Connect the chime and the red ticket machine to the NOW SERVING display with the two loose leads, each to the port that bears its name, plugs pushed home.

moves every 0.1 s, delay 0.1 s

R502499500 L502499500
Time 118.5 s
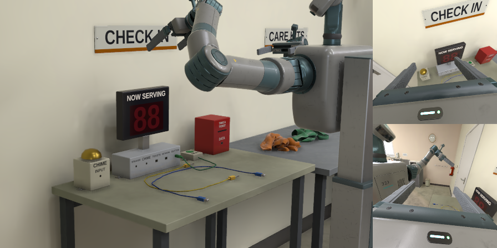C511 R591533825446507416416506555128e661606879 L481526746444550566576500565128e517533627

B499504505
B495513519
B489525538
B484535554
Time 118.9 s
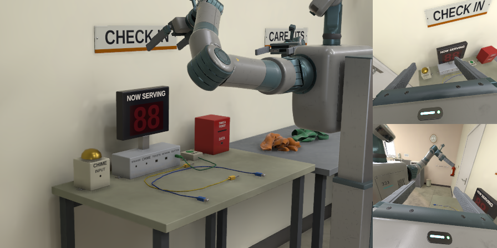C511 R587533822449507415415506552128e658606877 L480526740441550564574501567128e518533623

B481541562
B481542564
B483537558
B487528545
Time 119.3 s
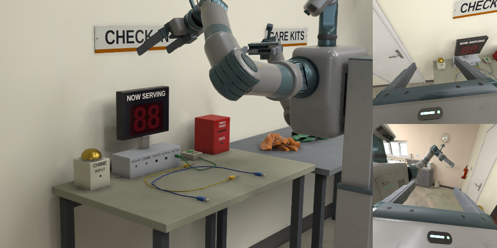C511 R566533791464508407407506536128e628606863 L475526692431550553561500579128e533533588

B492517527
hold
hold
hold
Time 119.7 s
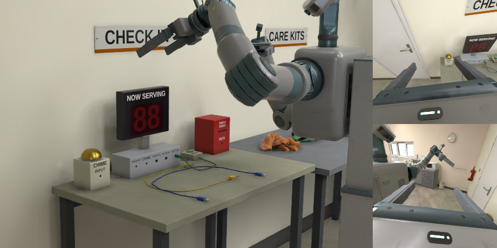C511 R560533781471508405405506530128e613606852 L476526675428550549556500583128e541534572

hold
hold
hold
hold
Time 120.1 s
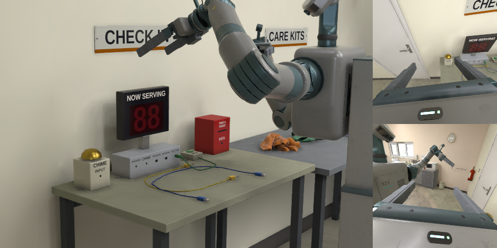C511 R560533782471507405405506530128e613606853 L476526676428550548556500583128e543533572

hold
hold
R502500501
hold
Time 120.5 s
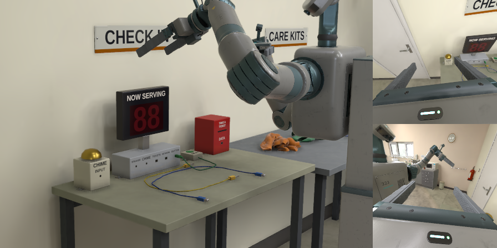C511 R560533782471507405405506530128e613606853 L476526676428550548556500583128e542533572

hold
R493503500499501494460 L499503504504498496460
R483507502499502488460 L495509510509495490460
R470515502498504479460 L490517518516490483460
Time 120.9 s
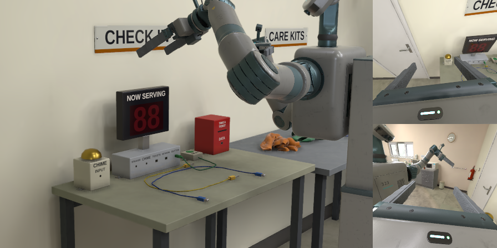C511 R559534782470508405405509530111e613606853 L476526677428550549555497584111e542533572

R460521502498506472460 L486524524521486477460
R452528501498508466460 L485530528525482472460
R448533501498510462460 L485534532527480468482
R448537500498511460469 L487537533527478466500
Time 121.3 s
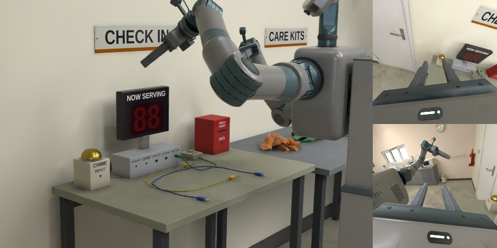C511 R546540782468515406414538535033e612602855 L471534684435556550537465586040e533535576

R449540499499512460500 L490539535526476465500
R451543499500513460500e484484502 L493541536525475465500
R453545499501514461500 L495543537524473464500
R456547499501516462500 L498544538522472464500
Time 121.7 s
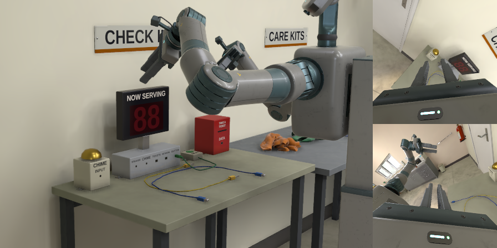C511 R529554782467529410444571543016e608596857 L467547695445565553495434575040e518542585

R459548499502516463500 L501545538520472464500
R463549500503517464500 L505545539519471464500
R465550501504518464500 L507547539517470464500e468527537
R468551502505519465500 L511548539516468464500
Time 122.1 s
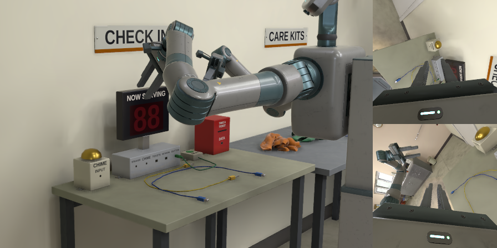C511 R515569781468545417486585551016e602592856 L466563708456573553446432550040e506551596

R471551503505519466500 L514548540514468464500
R474552504506520468500 L517549540513467464500
R477551506507521469500 L520549541511466465500
R480551507508522470500 L523550541509465465500
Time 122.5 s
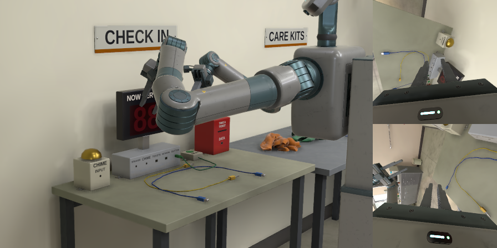C511 R505586782471561426529579554016e596587855 L470579720468579552411456514040e497560607

R482550510509522471500 L527549541507465465500
R485549511510523473500e478493488 L530550541506464465500
R487548514511524474500 L533549541504463466500
R489547515512525475500 L536549542502462467500
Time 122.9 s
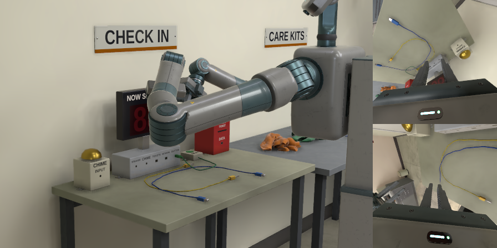C511 R498603785477576439565558549016e589584852 L478595734481585549404493474040e491571622

R491546518512525476500 L539548542501462468500
R493543520513525478500 L542548542499461468500
R495542522514526479500 L545547541498461469500
R496539524515526481500 L548545542496460470500
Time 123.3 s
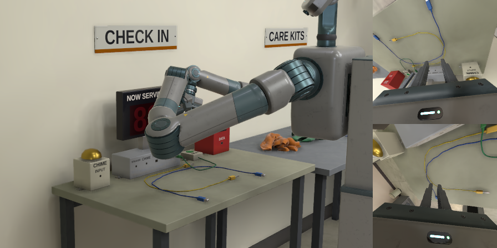C511 R495618791485588456589532533016e583582848 L490611747493590544427526437040e488584639

R498537526516527482500 L551543542495460471500
R499535528517527484500 L553542542493459471500
R501533530518527485500 L556540542491458472500
R502529532518527487500 L558538541490458473500
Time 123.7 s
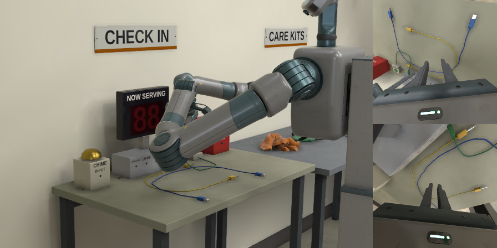C511 R494630799493597475599509508016e578580845 L505626761505592538473538412040e491599657

R502526533519527488500 L560536541488458475500e527539561
R504523535520527490500 L561533541487457476500e524528557
R504520535520527492500 L562530541486457478500e526525557
R504515534519525494500 L559526538486459480500e530524554
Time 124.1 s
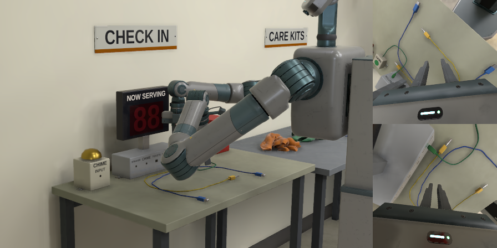C511 R494639810502600497597497478016e573578841 L524638775516594531527526407040e499612677

R504511531518522495500 L555521534487463483500
R504507525515517497500 L545515527489470486500
R504504519512513498500 L533510520492478490500
R503502511507508499500 L520505511495487494500
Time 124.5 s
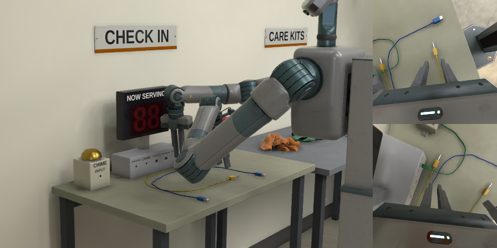C511 R495643819509599514589498455016e570577837 L541645786523594525564504423040e509619694

L510502505
hold
hold
hold
hold
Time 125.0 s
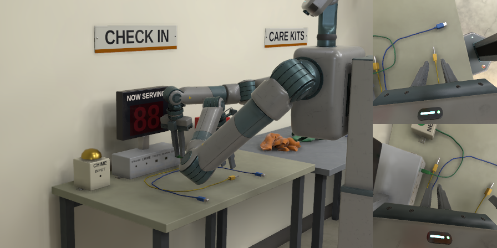C511 R495644822511598518587500450016e569577837 L544646788524594523570500429040e513622698

hold
R502498499 L501498499
hold
hold
R501499499
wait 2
R498505505499504501500 L504507501
R496512511497509502500 L506515504
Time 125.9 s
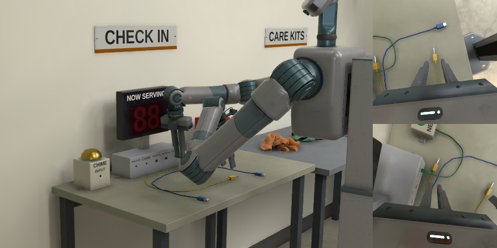C511 R496644822511598518587500450016e569577837 L544646788524594523570500429040e513622698

R495524517496513503500 L510524506
R495532519496513503500 L510528507
R497535515497510503500 L510527507
R500531509 L508522505
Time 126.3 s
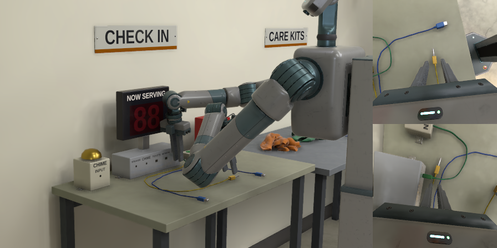C511 R494652827510599512580499439016e570580836 L547653790525594523570499429040e515624698

R502524504 L506517504
R502517502 L504512502
L502507501
R501504500
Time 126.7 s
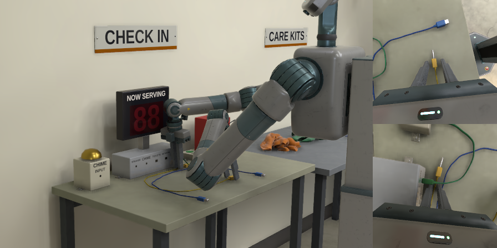C511 R494660829509599511578500437016e571584835 L549659791524594523570500429040e518627698

hold
hold
R501500500500500500484 L501500500500500501460
hold
L501499500
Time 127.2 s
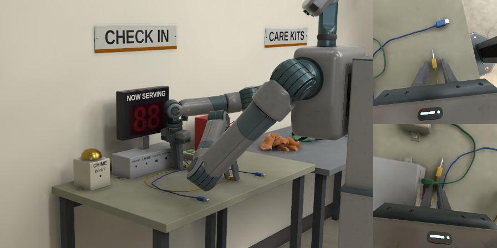C511 R494660829509599511578500437009e571584835 L549660791524594523570500429027e519627698

hold
hold
hold
L500488499
L499476497500502500500
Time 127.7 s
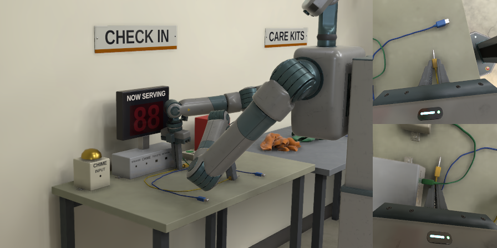C511 R494660829509599511578500437003e572584835 L549660791524594523570500429015e519627698

L495459493500508500500e481480509
L491448487500516500500e465465508
L484449478500527500500e447446500
L478457469500536499500e437432490
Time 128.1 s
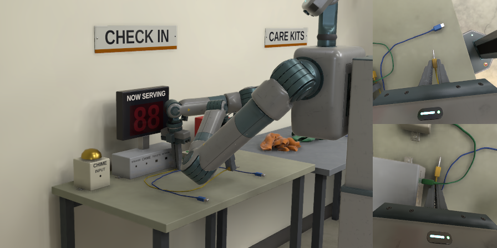C511 R494660829509599511578500437003e572584835 L547647789525594521563501422015e514622700

L473471464500542499500e442434483
L471481461499545499500e455445482
L470488461499546499500e464450483
L470491461499546499500e471455486
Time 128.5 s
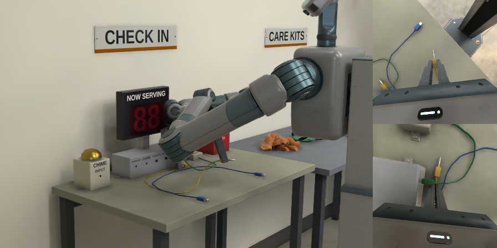C511 R494660829509599511578500437003e572584835 L539638778532594508522501402015e496602696

L469493461500545499500e473453487
L469494461500545500500e478458488
L468494461500545500500e480456490
L468493462500546500500e482454492
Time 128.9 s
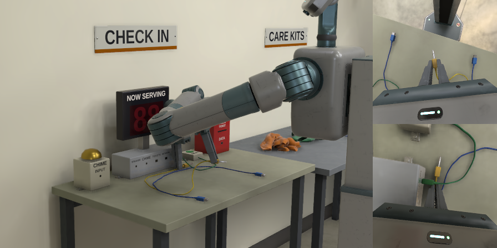C511 R494660829509599511578500437003e572585836 L529636765532594491471501404015e487588691

L468493462500546500500e483452492
R500500498 L467493462500546500500e485451492
R495500492500499500500 L467493462500545500500e488457491
R489499484 L466493463500545500500e490457491
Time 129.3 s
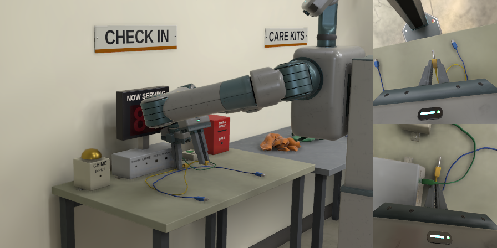C511 R494660829509599511577500437003e572584835 L518634753524594476428501431015e481573687

R481498473500498500500 L466493464500546500500e492465487
R474496464500497500500 L465493464500546501500e493470483
R471495461501497500500 L465494464500546501500e494469481
R472492461502496500500 L465494464500545501500e495470478
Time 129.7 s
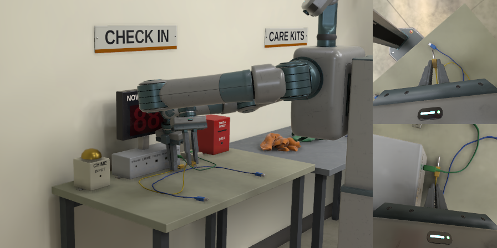C511 R487660821509599511579499439003e566584829 L507632742509594468403501475015e478560683

R477485463503493499500 L465493466499546500500
R483476467504490499500 L466494469499546500500
R491466472506486498500 L465495474499546500500
R499460478507483497500 L465498478500545500500
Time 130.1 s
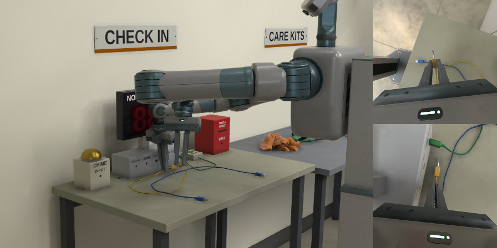C511 R480655809509598515583500445003e557580817 L495631731492594468403501526015e476552674

R504457480507480496500 L463500485500545500500
R509457482507479496500 L462503490500545501500e501493470
R513463480507477496500 L460506498500546501500e501493473
R519472477506476497500 L459509504500546501500e502497474
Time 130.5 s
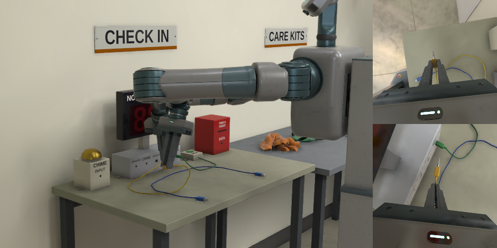C511 R480642802508596525594501465003e555573816 L483631726478594475428501569015e476549664

R523485474504475498500 L458511510500546500500e503506476
R527497472502474499500e506493514 L457511513501546500500e502506475
R527511471500475499500e508499514 L457513514501546500500
R526523471499477499500e508508511 L457514514501546501500
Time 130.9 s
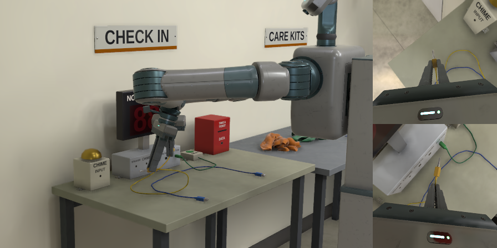C511 R487637794502595532600501492003e556571820 L469635728469594489471501596015e477549656

R521530474497482499500 L458513515501546501500
R516535477496487499500 L458513516501546501500
R511533480495491499500 L457514518501546501500
R508529482495494499500 L454516521501545501500
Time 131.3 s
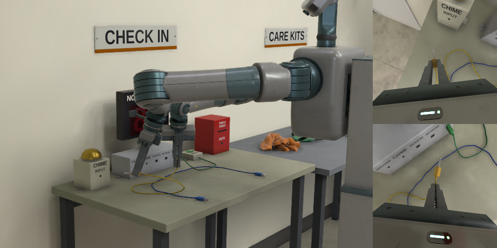C511 R493647786496596529599500512003e559574823 L455640733468594506521501598015e478550649

R507524483495496500500 L452519525501539501500
R506522484495498500500 L453520528501531500500
R506520484495499500500 L460517527501520501500
R506518486495500499500 L470512523e496508528
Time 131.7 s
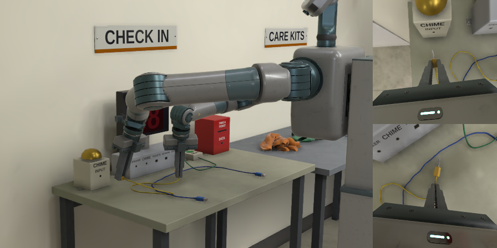C511 R495655780496597524599500517003e560580822 L439646740474595519560500580015e478552649

R504511490 L484507515
L493503508500501500500
L499500503
L501499501500500500500
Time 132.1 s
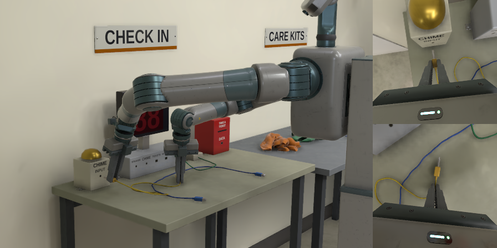C511 R496659777497598520599500517003e561583820 L433649745474594521564500577015e477554656

hold
hold
hold
hold
hold
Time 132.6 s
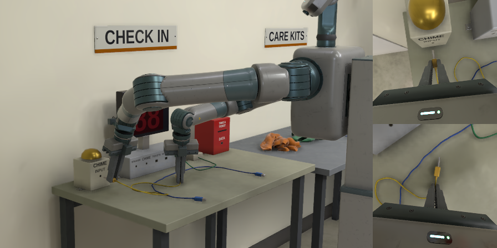C511 R496659777497598520599500517003e561584820 L433649745474594521564500577015e477554656

R502499501 L502498501
hold
hold
hold
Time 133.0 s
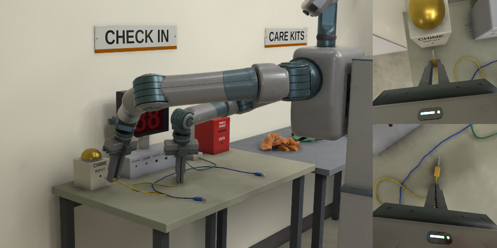C511 R496659777497598520599500517003e561584820 L433649745474594521564500577015e477554656

hold
hold
R501499500500500501537
hold
hold
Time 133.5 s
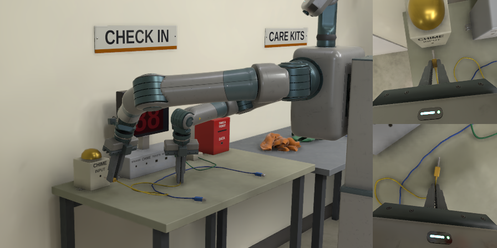C511 R496659777497598520599500517005e561584821 L433649746474594521564500577015e477554656

hold
R501497505502500500500
R500495513505500500500
R498494522508500501500
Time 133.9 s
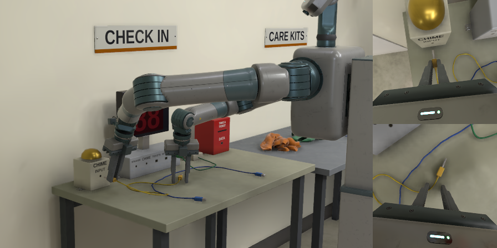C511 R496659777496598521599500517040e561584821 L433649746474594521564500577015e477554656

R496496529510501502500
R497499529510501502500
R497502525509501502500
R498502517507500501500
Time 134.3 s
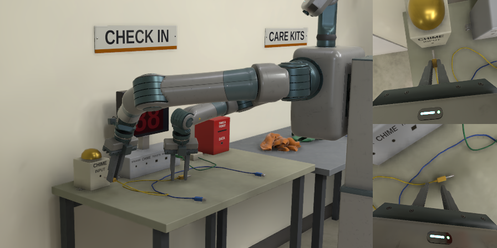C511 R495658785495595530599500516040e560581822 L433649746474594521564500577015e477554656

R500501510504500501500
hold
hold
hold
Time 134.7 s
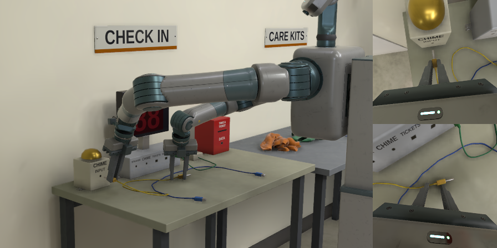C511 R494659789494593535599500516040e560581822 L433649746474594521564500577015e477554656

hold
R502490497500501500500
R502481494500503500500
R503477494500512500500
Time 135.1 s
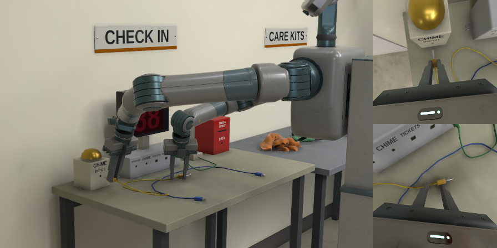C511 R494658789494593536599500516040e560581822 L433649746474594521564500577015e477554656

R504480497499521500500
R504488503499530500500
R504494507499535500500
R504498509500537500500
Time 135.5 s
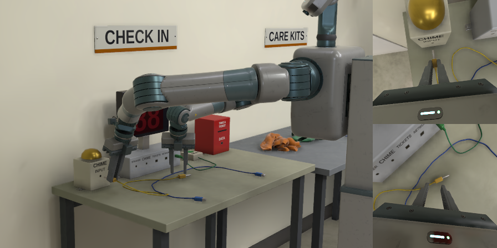C511 R495652788502594535600500492040e558579820 L433649745474594521564500577015e477554656

R504499508500537500500
R503500508500537500500
R503500508500537500500
R503500507500535500500
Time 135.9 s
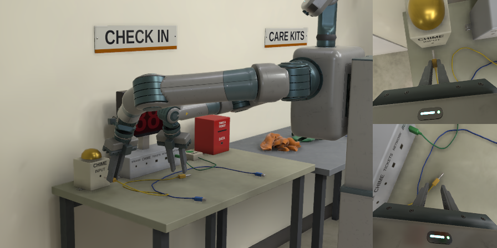C511 R495652791517594531588500452040e557581815 L433649746474594521564500577015e477554656

R502500506500532500500
R502500505500526501500
R502500503500520501500
R502499502500512501500
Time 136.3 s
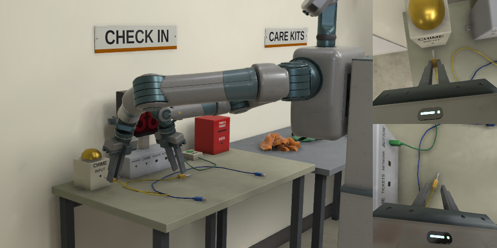C511 R495653793526594523566500425040e556582812 L433649746474594521564500577015e477554656

hold
R501499501500502500500
hold
hold
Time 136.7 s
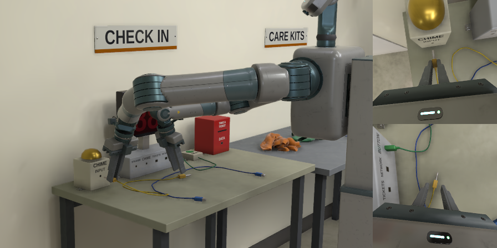C511 R496653793527594521560500420040e556582812 L433649746474594521564500577015e477554656

hold
R504506502
R507514503
R508518504
R507517504
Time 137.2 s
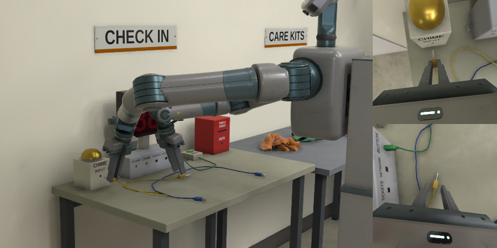C511 R496654794528594521560500420040e556583812 L433649746474594521564500577015e477554656

R505511503
hold
hold
hold
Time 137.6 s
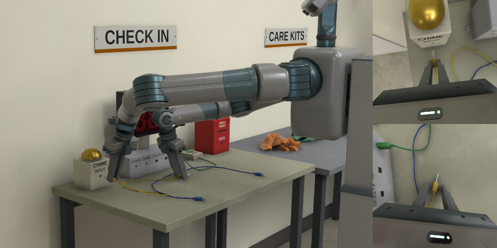C511 R497659795528594521560500420040e558586813 L433649746474594521564500577015e477554656

hold
R502499500500500501460
hold
hold
hold
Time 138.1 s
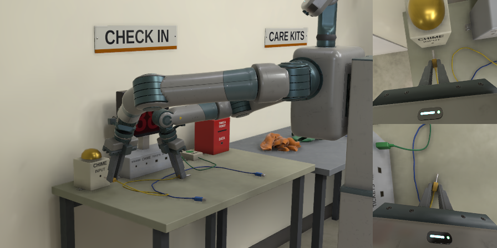C511 R498659795527594521560500420015e558586813 L433649746474594521564500577015e477554656

hold
hold
R501488500500499500500
R500476500500496500500
R497464500500487500500
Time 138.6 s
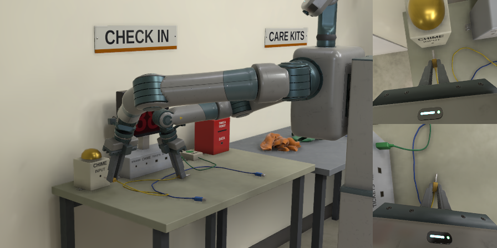C511 R498659795527594521560500420015e558586813 L433649746474594521564500577015e477554656

R494460500499478500500
R491467499500469499500
R489477498500464499500
R488489498500462500500
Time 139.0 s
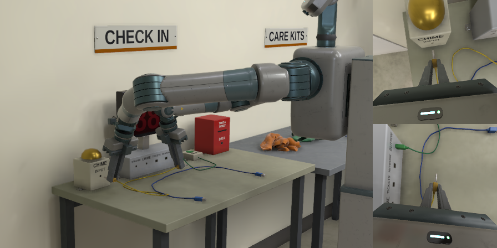C511 R495648795522594525575500434015e557579816 L433649746474594521564500577015e477554656

R487496497500461500500
R487500497499461501500
R487501497500460500500
R487501497500460500500
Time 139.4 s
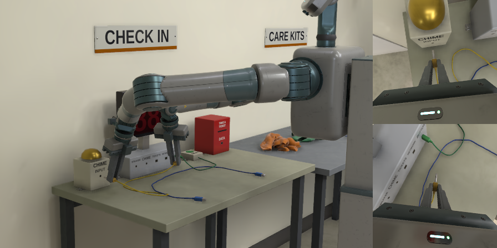C511 R491645794510594533596500471015e556575818 L433649746474594521564500577015e477554656

R487501496500460500500
R487501495499461501500
R487501495499461501500
R487501495499461501500
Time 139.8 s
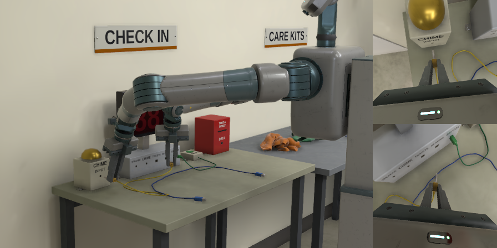C511 R486646792495594534599500516015e557573821 L433649746474594521564500577015e477554656

R485502496500461500500
R483502498500462500500
R480503501500465500500
R480503506500472501500
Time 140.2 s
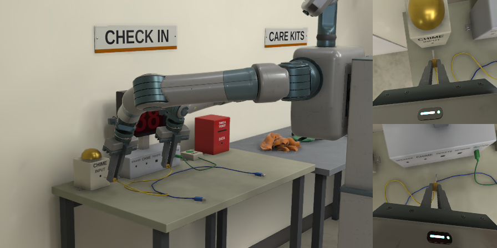C511 R481647791481594528583500556015e559571825 L433649746474594521564500577015e477554656

R480504509499481501500
R486502509499489501500
hold
hold
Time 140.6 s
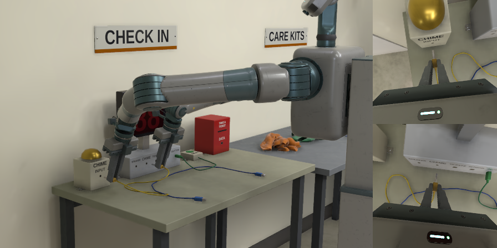C511 R475649793475594522566500575015e560571827 L433649746474594521564500577015e477554656

hold
hold
R497499504501500500500 L497498505
R493499508 L493498509
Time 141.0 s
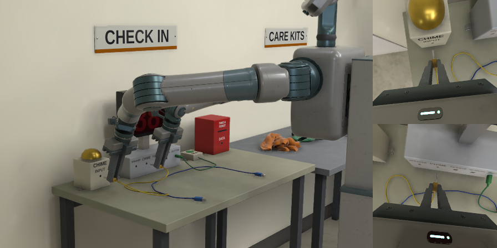C511 R474649794474594521564501577015e560571828 L433649746474594521564500577015e477554656

R490499510 L491498512
R490499510 L492499511
R491499509 L492498509
R493498507 L492498507
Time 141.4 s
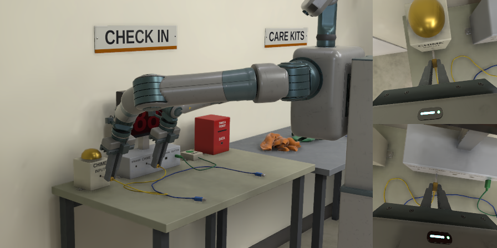C511 R470649797474594522564500577015e560570826 L430649749474594521564500577015e477554660

R496498505 L495498506
hold
R500499501
hold
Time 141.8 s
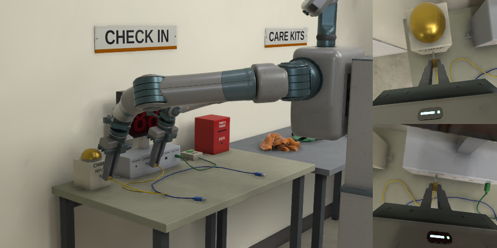C511 R469649798474594522564500577015e559570826 L428649751474594521564500577015e477555662

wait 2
R498499503 L498498503
R495499506 L495498505
R492499508 L492498508
R491499509 L491499509
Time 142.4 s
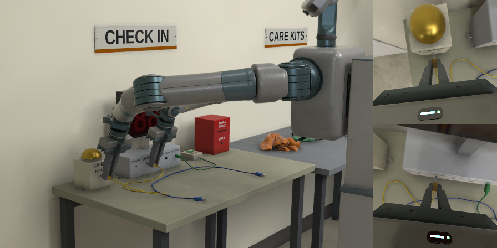C511 R468649799474594522564500576015e559570825 L428649751474594521564500577015e477555663

R490499510 L490499510501500501500
R490499510501500501500 L490499510
R489500511502500502500 L489499510502500502500
R490500510502500503500 L489499510502500503500
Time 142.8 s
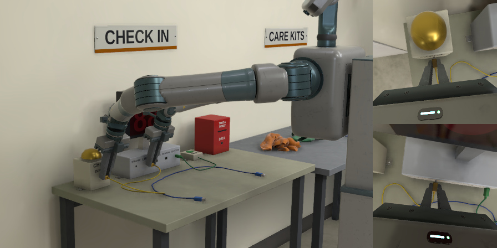C511 R465649801475594522564500576015e558570823 L424649754475594521564500576015e477556667

R492500508 L493499508
L493499507
L493499507
hold
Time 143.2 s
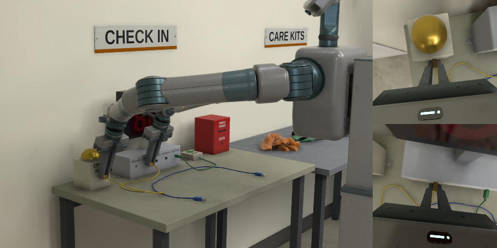C511 R464649802475594522565499576015e557570822 L423649754474594522565500576015e477557669

hold
R496499505501500502500 L496499505501500502500
R498499502 L499499502501500501500
R501499501500500501500 L501498501
R503499499 L503498499501500500500
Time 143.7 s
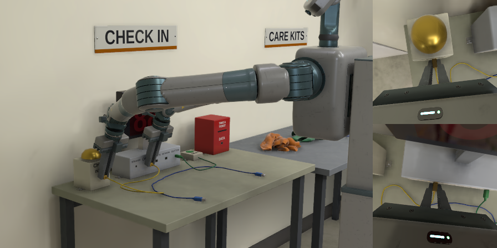C511 R464649802475594523565499576015e557570822 L423649754474594521565501576015e477557669

hold
hold
hold
hold
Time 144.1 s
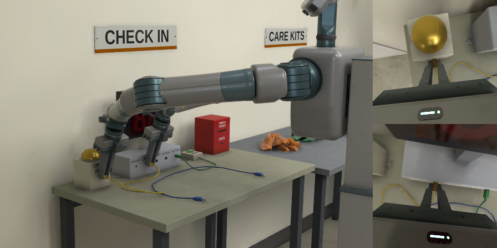C511 R464649802474594522565500576015e558570823 L423649754475594522565500576015e476556667

R502499500500500500525 L502498501500500500525
hold
hold
hold
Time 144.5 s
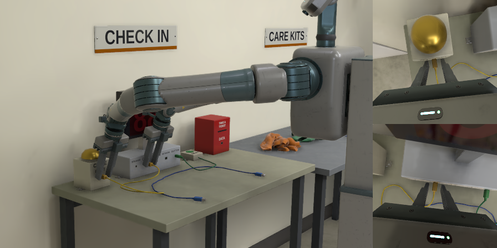C511 R464649802474594522565500576040e558570823 L424649755475594522565500576040e477556667

R505495498 L505495497500499501500
R510488494500499500500 L511488492e499489493
R519479489500496500500 L520477485500495500500e500482481
R529470484500491500500 L530467478500488500500
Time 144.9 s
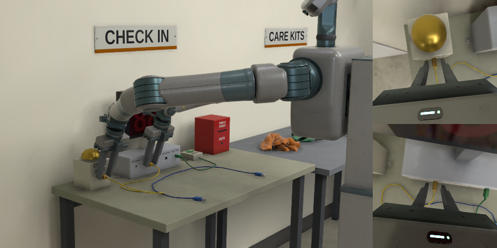C511 R465648801474594522564500576040e558570824 L425648754474594522564500577040e477555666

R538468484500484500500 L537465475500479499500
R545470486500475499500 L540471476500470499500
R547478491500469499500 L537481480499464499500
R545487496500465498500 L533490485499461499500
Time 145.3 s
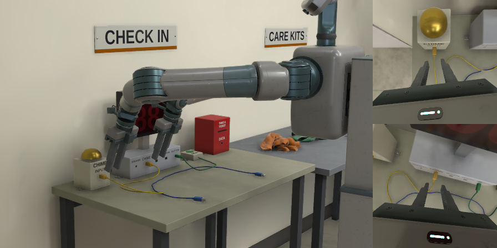C511 R475639796471594519552499585040e563564834 L435638746471594517549500587040e477548657

R541494500499463498500 L529496487499460499500
R539499502499463498500e534493536 L528499488500460499500e498500518
R538500502499462499500 L527500489500459499500
R538501502500463499500 L528500489500459499500
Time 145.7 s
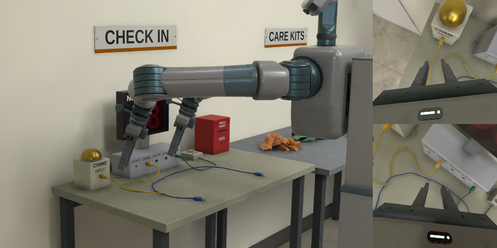C511 R489636796467594506515499599040e574562847 L444636742467594503507499600040e477547659

R538500503500463499500 L528500490500459499500
R538501504500463499500 L529500490500460499500
R539501504499463499500 L529500490500460499500
R539501504499463499500 L529501490499460499500
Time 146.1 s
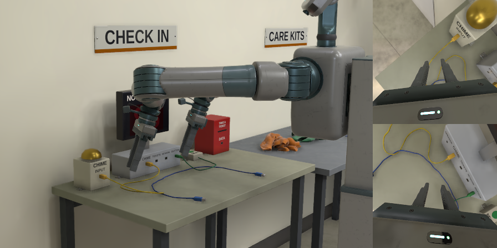C511 R500636796468595493474498597040e585560857 L453636738470595489463499593040e476548664

R539500504500463499500 L529500491499459499500e500507517
R539500504500463499500 L529500491500459499500e500506515
R540500504501462499500 L530500491500459499500e500504511
R541501504501462499500 L530501491500459499500
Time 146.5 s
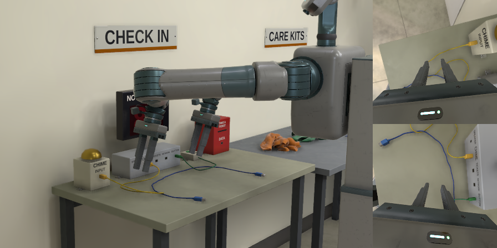C511 R513636798475595481437499578040e595558863 L462637736479595477426500567040e476550668

R541501504501462499500 L530500491500459500500
R540501505500462499500e518496509 L530500492500459500500
R540501505500462499500 L530501492501459500500
R540501505501462500500 L530501493501459500500
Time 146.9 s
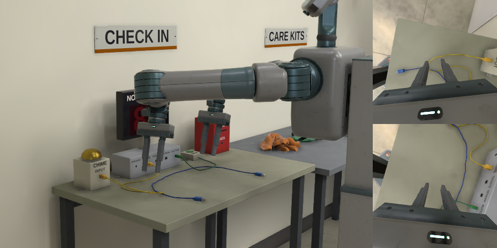C511 R526637799485595473411499545040e603558867 L471637733491595471404500527040e476552670

R541501506501462500500 L530501493501459500500
R541501506501462500500 L531501493500459500500
R541501507501462500500 L531500494500459500500
R541501507501462500500 L531501494500459500500e501506486
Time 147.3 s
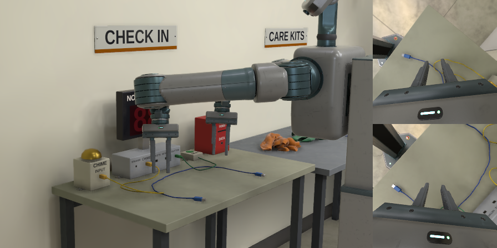C511 R538638802497596470400499505040e608557870 L481638731505596471402499482040e477555667

R541501507501462500500 L530500494501459500500
R541501508501462499500e507497503 L530500495501459500500
R542502508501462499500e507496503 L530501495501459500500
R544505509501462499500e508497503 L531504495501459500500
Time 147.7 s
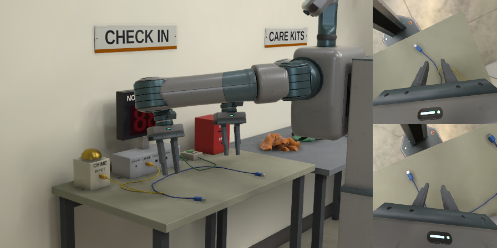C511 R551638804509596473407498463040e612557871 L490638729516596477420499440040e477557661

R546510510501465500500 L535509494501460500500
R548516510501469500500 L539515493501463500500
R544519508501476500500 L538519493500470500500
R535520507501484500500 L533520493500480499500
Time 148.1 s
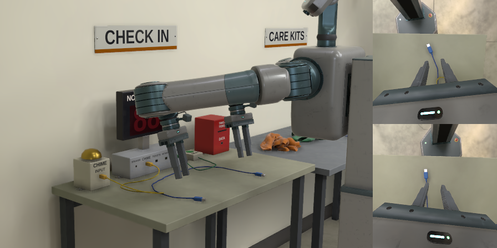C511 R565641807519596480429499430040e617556873 L501641727524596487454500411040e478560653

R523516504 L523516495500489499500
L513510497
R505503501
R502500500
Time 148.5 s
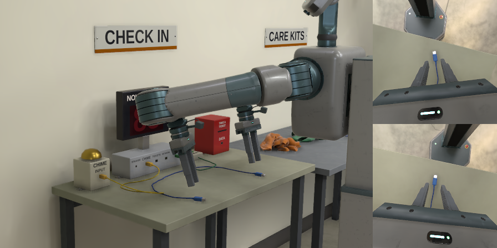C511 R575647809521596483440500420040e622559874 L510646726527596492470500404040e480564649

hold
hold
hold
hold
R500500499 L500500499
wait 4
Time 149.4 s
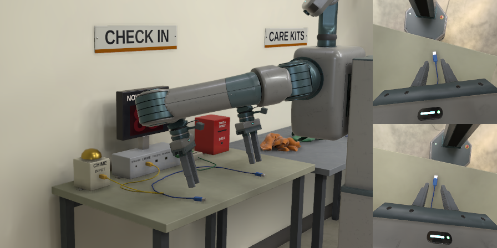C511 R575647809522596483440500420040e622559874 L510647726527596492471500404040e480564649

R503507497 L504507498
R505516496500499500500 L506516497
R507526494 L509526496
R508529494 L510529496500500501500
R507527494e497514497 L509527497e502513503
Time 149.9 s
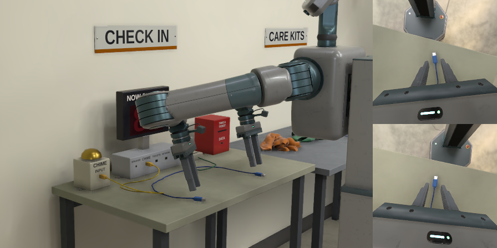C511 R576651808522596483440500420040e622562874 L511651725527596492471500404040e480567649

R507521495 L507520497
L505512498
hold
R501501499
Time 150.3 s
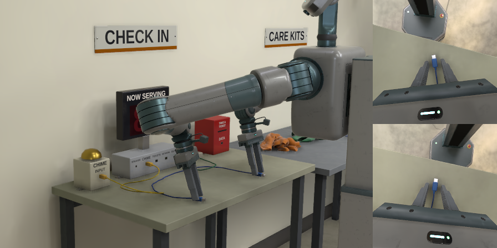C511 R578659807522596483440500420040e621566873 L513659724526596492471500404040e481570649

hold
hold
R501499500500500500460 L501499500500500500460
hold
hold
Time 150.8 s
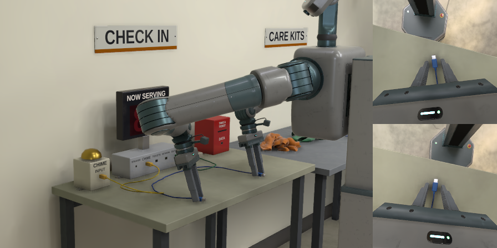C511 R578659807522596483440500420036e621566873 L513659724526596492471500404033e481570649

hold
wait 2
R500490500500501500500 L500488500500502500500
R500479503500504500500 L500477503500506500500
R499469509500513500500 L498467509500516500500
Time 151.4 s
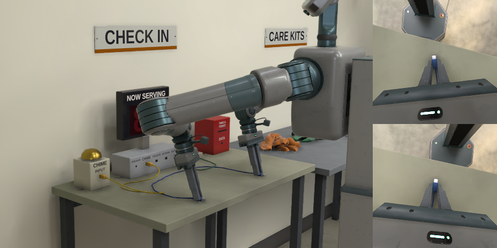C511 R578659807522596483440500420016e621566873 L513659724526596492470500405016e481570649

R499466516500522500500 L497465516500526500500
R498471523500531500500 L495472521500535500500
R498479527500536500500 L494481524500539500500e493487548
R497488529500538500500 L493490525500542500500e495490551
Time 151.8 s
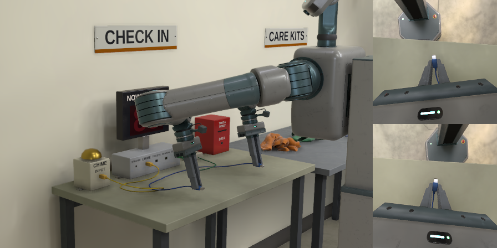C511 R577649811518596480426500433016e629561875 L512649728524596486449500414016e479565657

R496493529500539500500 L492495526500542500500
R496497529500539500500e536495503 L492497526500542500500
R496498529500539500500e534494502 L492497526500542500500
R495498530500538500500 L492497526500543501500
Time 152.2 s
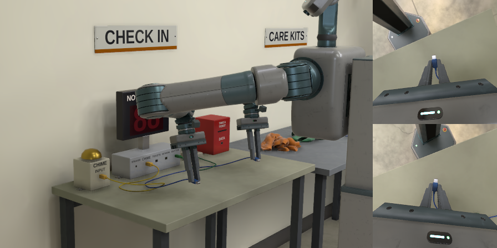C511 R576646820508596474404500471016e642558877 L510646737515596477416501446016e477562672

R495497530500538500500 L492498527501543501500
R495497531500539500500 L492499527501543500500
R496497531501539500500 L491498528501542500500
R496498531501539501500 L491498528500542500500
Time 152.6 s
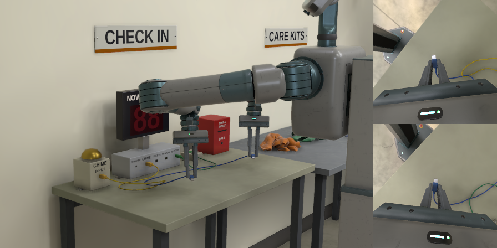C511 R574646830497596472401500513016e653557877 L507646746503596473400500491016e478561686

R496498531501539501500 L491498528500542501500e506490533
R496498531500539500500 L491498528500543500500
R496497532500539500500 L492498529501543500500
R496497532500538500500 L491498529501543500500
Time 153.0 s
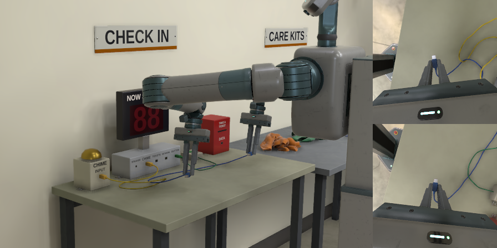C511 R573646841485596477416500554016e662556877 L504646755490596474407501538016e480558696

R497497532501538500500e512497498 L492498529501542500500
R497497532501539500500e510495499 L492498529501542500500
R497497532501539500500 L493497530501542500500
R498498533500539500500 L493498530500543500500e504490514
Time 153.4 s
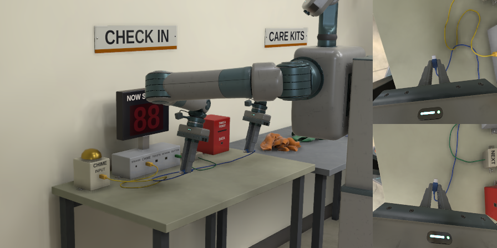C511 R571645852477596485447500584016e667555876 L501645765480596482435501576016e482556703

R497497533500539500500 L494498531500543500500e503489511
R498497533500539500500 L494498531500543500500
R498497533501539500500 L494498531501542500500
R498497533501539500500 L494497531501542500500
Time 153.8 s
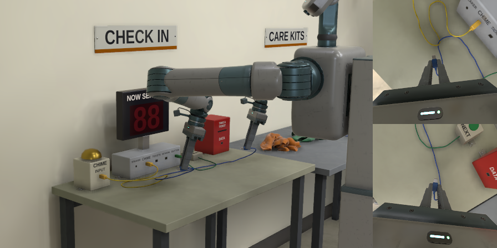C511 R570645863473596496488501599016e669554876 L499645775474596493478501597016e483552707

R498498534501539500500 L494497531501542500500
R496500536501539500500 L493499533501543500500
R492502539501538500500 L490501535501542500500
R485506541501534500500 L482504540501539500500e504501510
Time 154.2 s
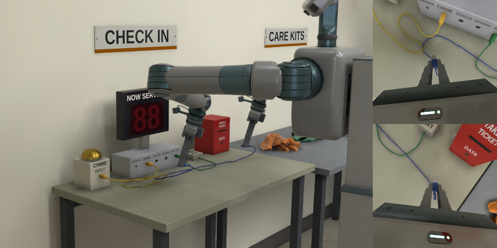C511 R570644874474596508531500595016e668555876 L497644786474596506524501597016e483550708

R478509541501529500500 L476507542501534500500e505503512
R477510535501520500500 L473509537501524500500
R480509526e473507502 L476509528501515500500
R487505514501505501500e483503501 L485505516
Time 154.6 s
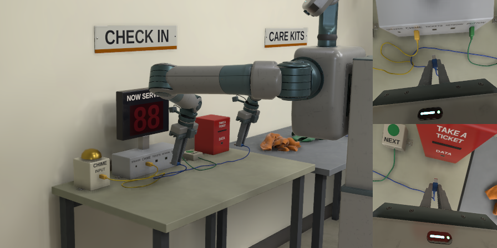C511 R564647887479596517561500579016e660558877 L490647799478596515560501580016e484551711

Re489499501 L493502507
hold
R500498499 L500499499
hold
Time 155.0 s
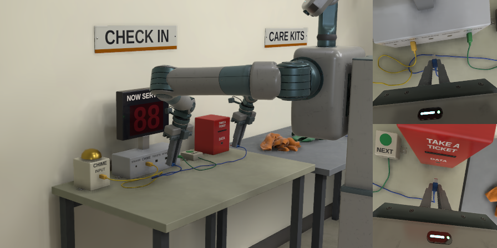C511 R560649891479596518565500576016e656558877 L486649803479596517564500576016e485553713

hold
hold
R500498499
R500497498
L500499498
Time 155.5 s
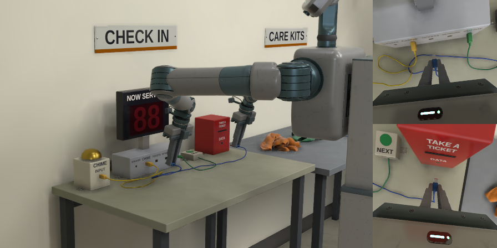C511 R560649891479596518564500576016e656558877 L486648803479596517564500577016e485553713

L500499498
hold
hold
R493499505499500500500 L493499504
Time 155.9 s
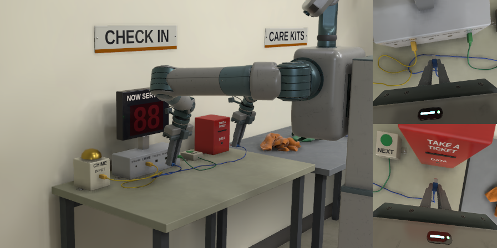C511 R560649891479596518564500576016e656558877 L486648803479596517564500577016e485553713

R485499511 L485499511
R477499516 L478499517
R475499519 L476499520
R479498516 L479499517
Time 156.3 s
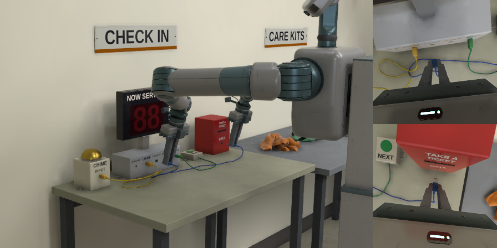C511 R555649895479596517564501576016e652558877 L481649807480596517564500577016e486553715

R485498512501500500500 L484498512501500501500
R489497508 L489498509
R491498506 L491498506
R494498505 L494499504
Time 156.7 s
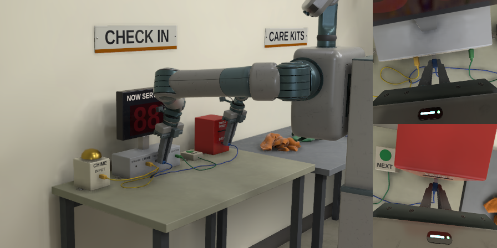C511 R550649899479596517564500577016e646559877 L476648811479596517564500576016e488555718

hold
hold
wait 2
R496499502 L496499502
R493499505501500501500 L493499505501500501500
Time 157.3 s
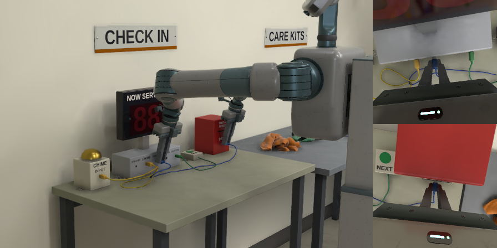C511 R549648900479596517564500577016e644559877 L475648812479596517564500576016e489556719

R490499507 L490499507501500502500
R489500508502500502500 L489499508502500502500
R491499507 L491499506502500502500
hold
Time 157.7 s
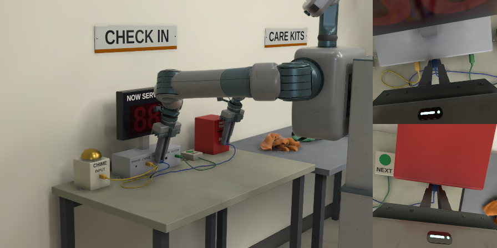C511 R548648901479596517564500576016e642560877 L473648814479596517565501576016e490556721

L492499506
hold
hold
R490500507
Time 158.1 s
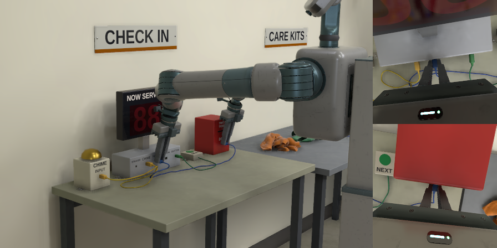C511 R548649901479596517564500577016e641560877 L473648814479596517565501576016e490557722

R489500508503500503500
hold
R491499506
R496499503501500502500 L495499503502500502500
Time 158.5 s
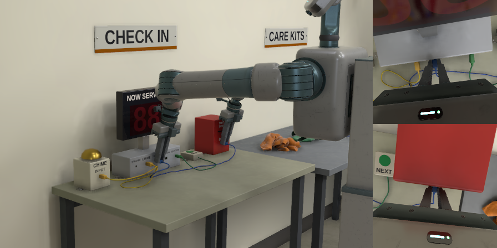C511 R547649902479596518564500577017e641560877 L473648814479596517565501576016e490557722

R500498499 L497499501501500501500e499496498
R502498497500500501500 L500499499e498495497
R504498496500500500500 L501499497501500500500e498496497
L501499497
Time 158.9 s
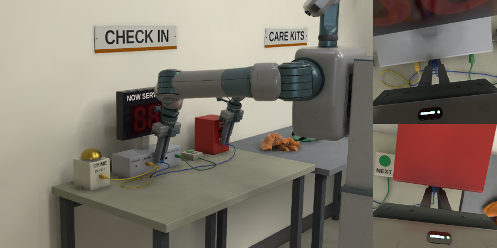C511 R547649902479596518564500577016e642560877 L473648814479596517564501576016e490556721

R503498495
hold
R503498496
hold
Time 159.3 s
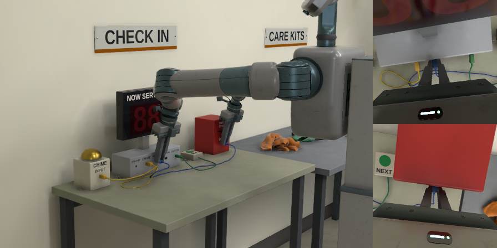C511 R547649902479596518564500577016e643559877 L473648814479596518564500576016e489555720

hold
R501498498501500500500 B500500500
hold
hold
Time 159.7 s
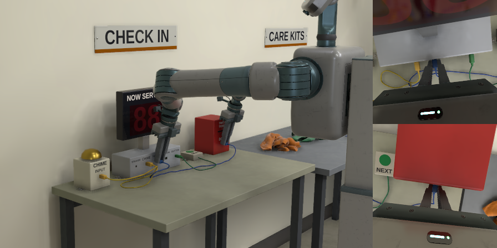C511 R547649902479596518564500577016e643559877 L473649814479596518565500576016e489555720

hold
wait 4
R500498498500500500524 L502499498499500500524
hold
hold
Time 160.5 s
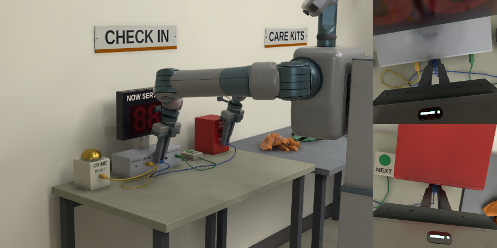C511 R547649902479596519564499577017e643559877 L473649814479596518565500576020e489555720

hold
R502497498 L501497498
R507492494499500500500 L506491493
R514483488 L512483488
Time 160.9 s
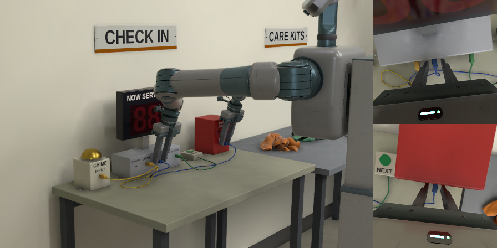C511 R547649901479596518564500577040e643559877 L474649813479596517565501576040e489555721

R522473481 L520474481
R529466475 L528467476
R535463470 L534463470
R538463467 L538463467
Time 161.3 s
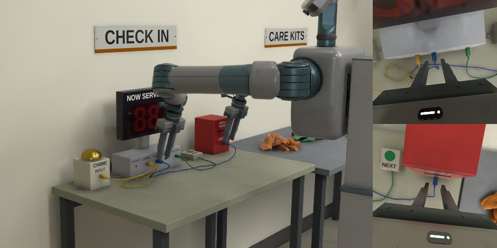C511 R553642897478596518564500577040e651556878 L479642809478596517565501576040e486550716

R538466466 L538467466e492473480
R536471468499500499500 L536471468e494476483
R530478474 L530479473e496481487
R523484480 L523485479
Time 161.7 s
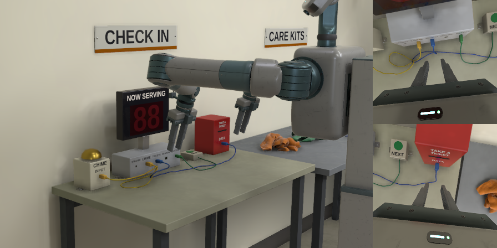C511 R565631887478596518564500577040e664552877 L491631799478596518565501576040e483541708

R513491487 L514492487
hold
hold
L501499498
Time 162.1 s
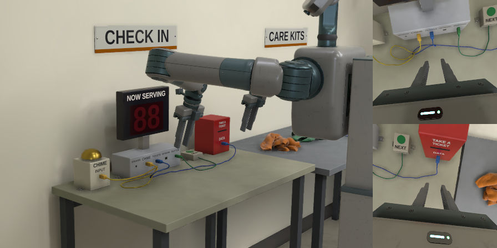C511 R571627882479596517564500577040e669551876 L497627794478596518565501576040e483537706

hold
hold
hold
R493504506501500500500
R483509514501500501500
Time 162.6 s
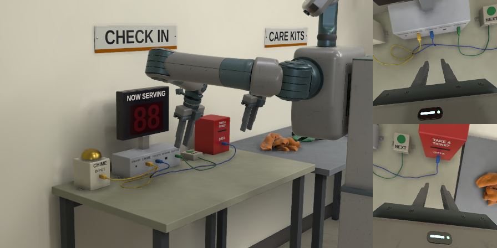C511 R571627882479596517564500577040e669551876 L497627794479596517565501576040e482537706

R470517524502500502500e469505505
R461523532502500503500
R455527537503500503500
R454528538503500503500
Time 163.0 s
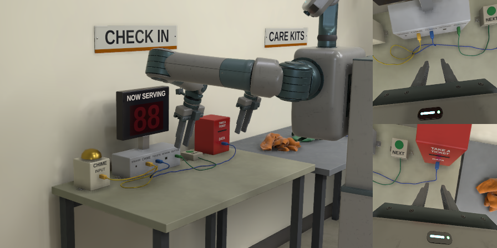C511 R563632888478596518564500577040e662552877 L497627794479596517565501576040e483538706

R464531530
R476533520
R487530511
R493524505
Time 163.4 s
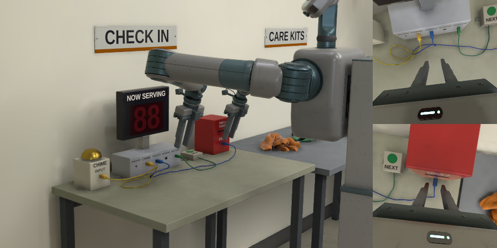C511 R550642899476595520564500577040e649557878 L497627794479596517565501576040e483538706

R496514502
hold
hold
hold
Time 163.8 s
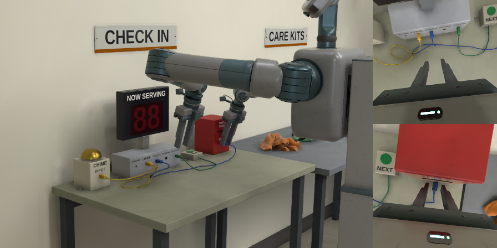C511 R549649901476595520564500577040e646560877 L497627794479596517565501576040e483538706

hold
R501498499501500500460
hold
hold
hold
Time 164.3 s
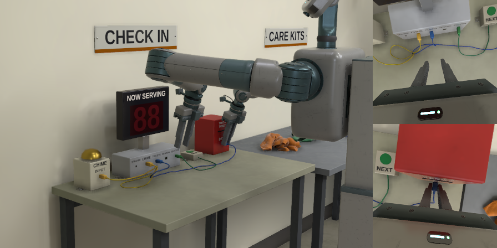C511 R549649901475595521564500577016e646560877 L497627794479596517565501576040e483538706

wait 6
R498498501
R496498503501500501500
R493498506502500502500
R491498507
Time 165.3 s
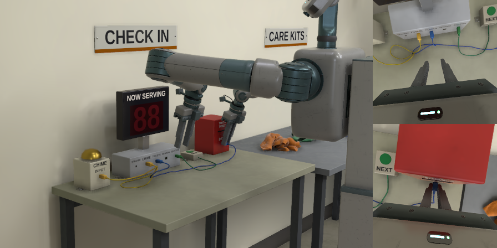C511 R548649901475595521564500577016e646560877 L497627794479596517565501576040e483538706

hold
hold
hold
R495498504 L499500500
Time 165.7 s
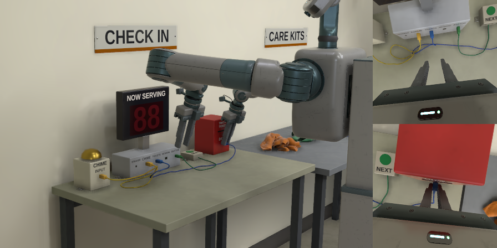C511 R548649901476595521564500577016e645561877 L497627794479596517565501576040e483538706

R498498502502500502500
R499498501
R500497499501500501500
R500497499
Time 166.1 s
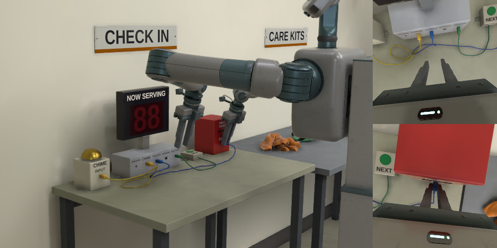C511 R548649901475595521564500577016e646560877 L497627794479596517565501576040e483538706

hold
hold
R501498498500500500500
hold
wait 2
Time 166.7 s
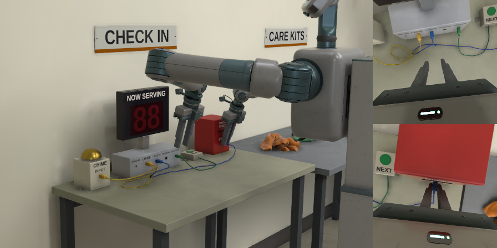C511 R548649901475595521564500577016e646560877 L497627794479596517565501576040e482538706

R501498498500500500524
hold
hold
hold
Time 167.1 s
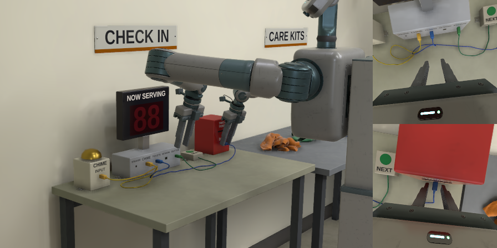C511 R548649901475595521564500577040e646560877 L497627794479596517565501576040e483538706

hold
R504493496501500501500
R509486492
R518475485
R525468478
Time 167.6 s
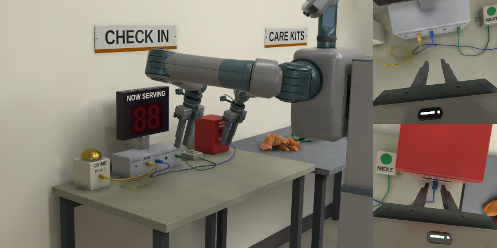C511 R549648900475594521564500577040e648560877 L497627794479596517565501576040e483538706

R532463472
R537462467
R538465466
R537469467
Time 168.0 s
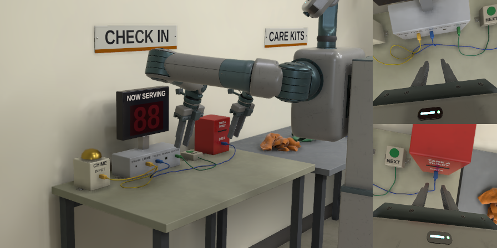C511 R558637893474594522564500577040e659555877 L497627794479596517565501576040e483538706

R532476472
R525482478
R516489485
hold
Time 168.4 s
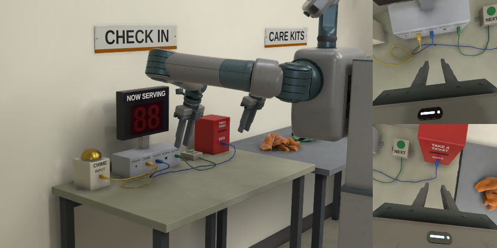C511 R569628884474594522564500577040e670552876 L497627794479596517565501576040e483538706

hold
hold
hold
hold
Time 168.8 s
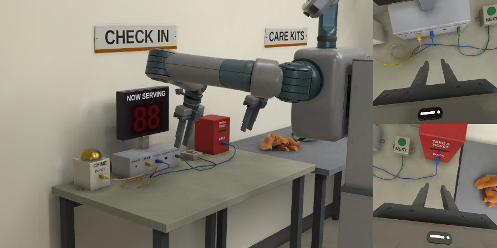C511 R571627882474594521564500577040e672552875 L497627794479596517565501576040e483538706

hold
R500499498
hold
hold
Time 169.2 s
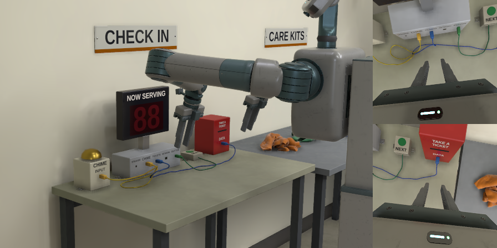C511 R571627882475594521564500577040e672552875 L497627794479596517565501576040e483538706

hold
hold
hold
hold
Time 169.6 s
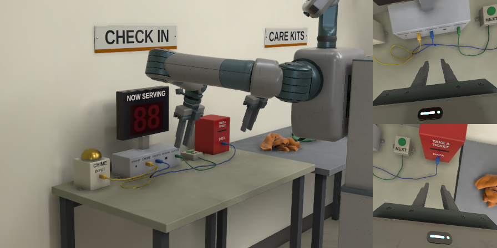C511 R571627882475594521564500577040e672552875 L497627794479596517565501576040e483538706

done
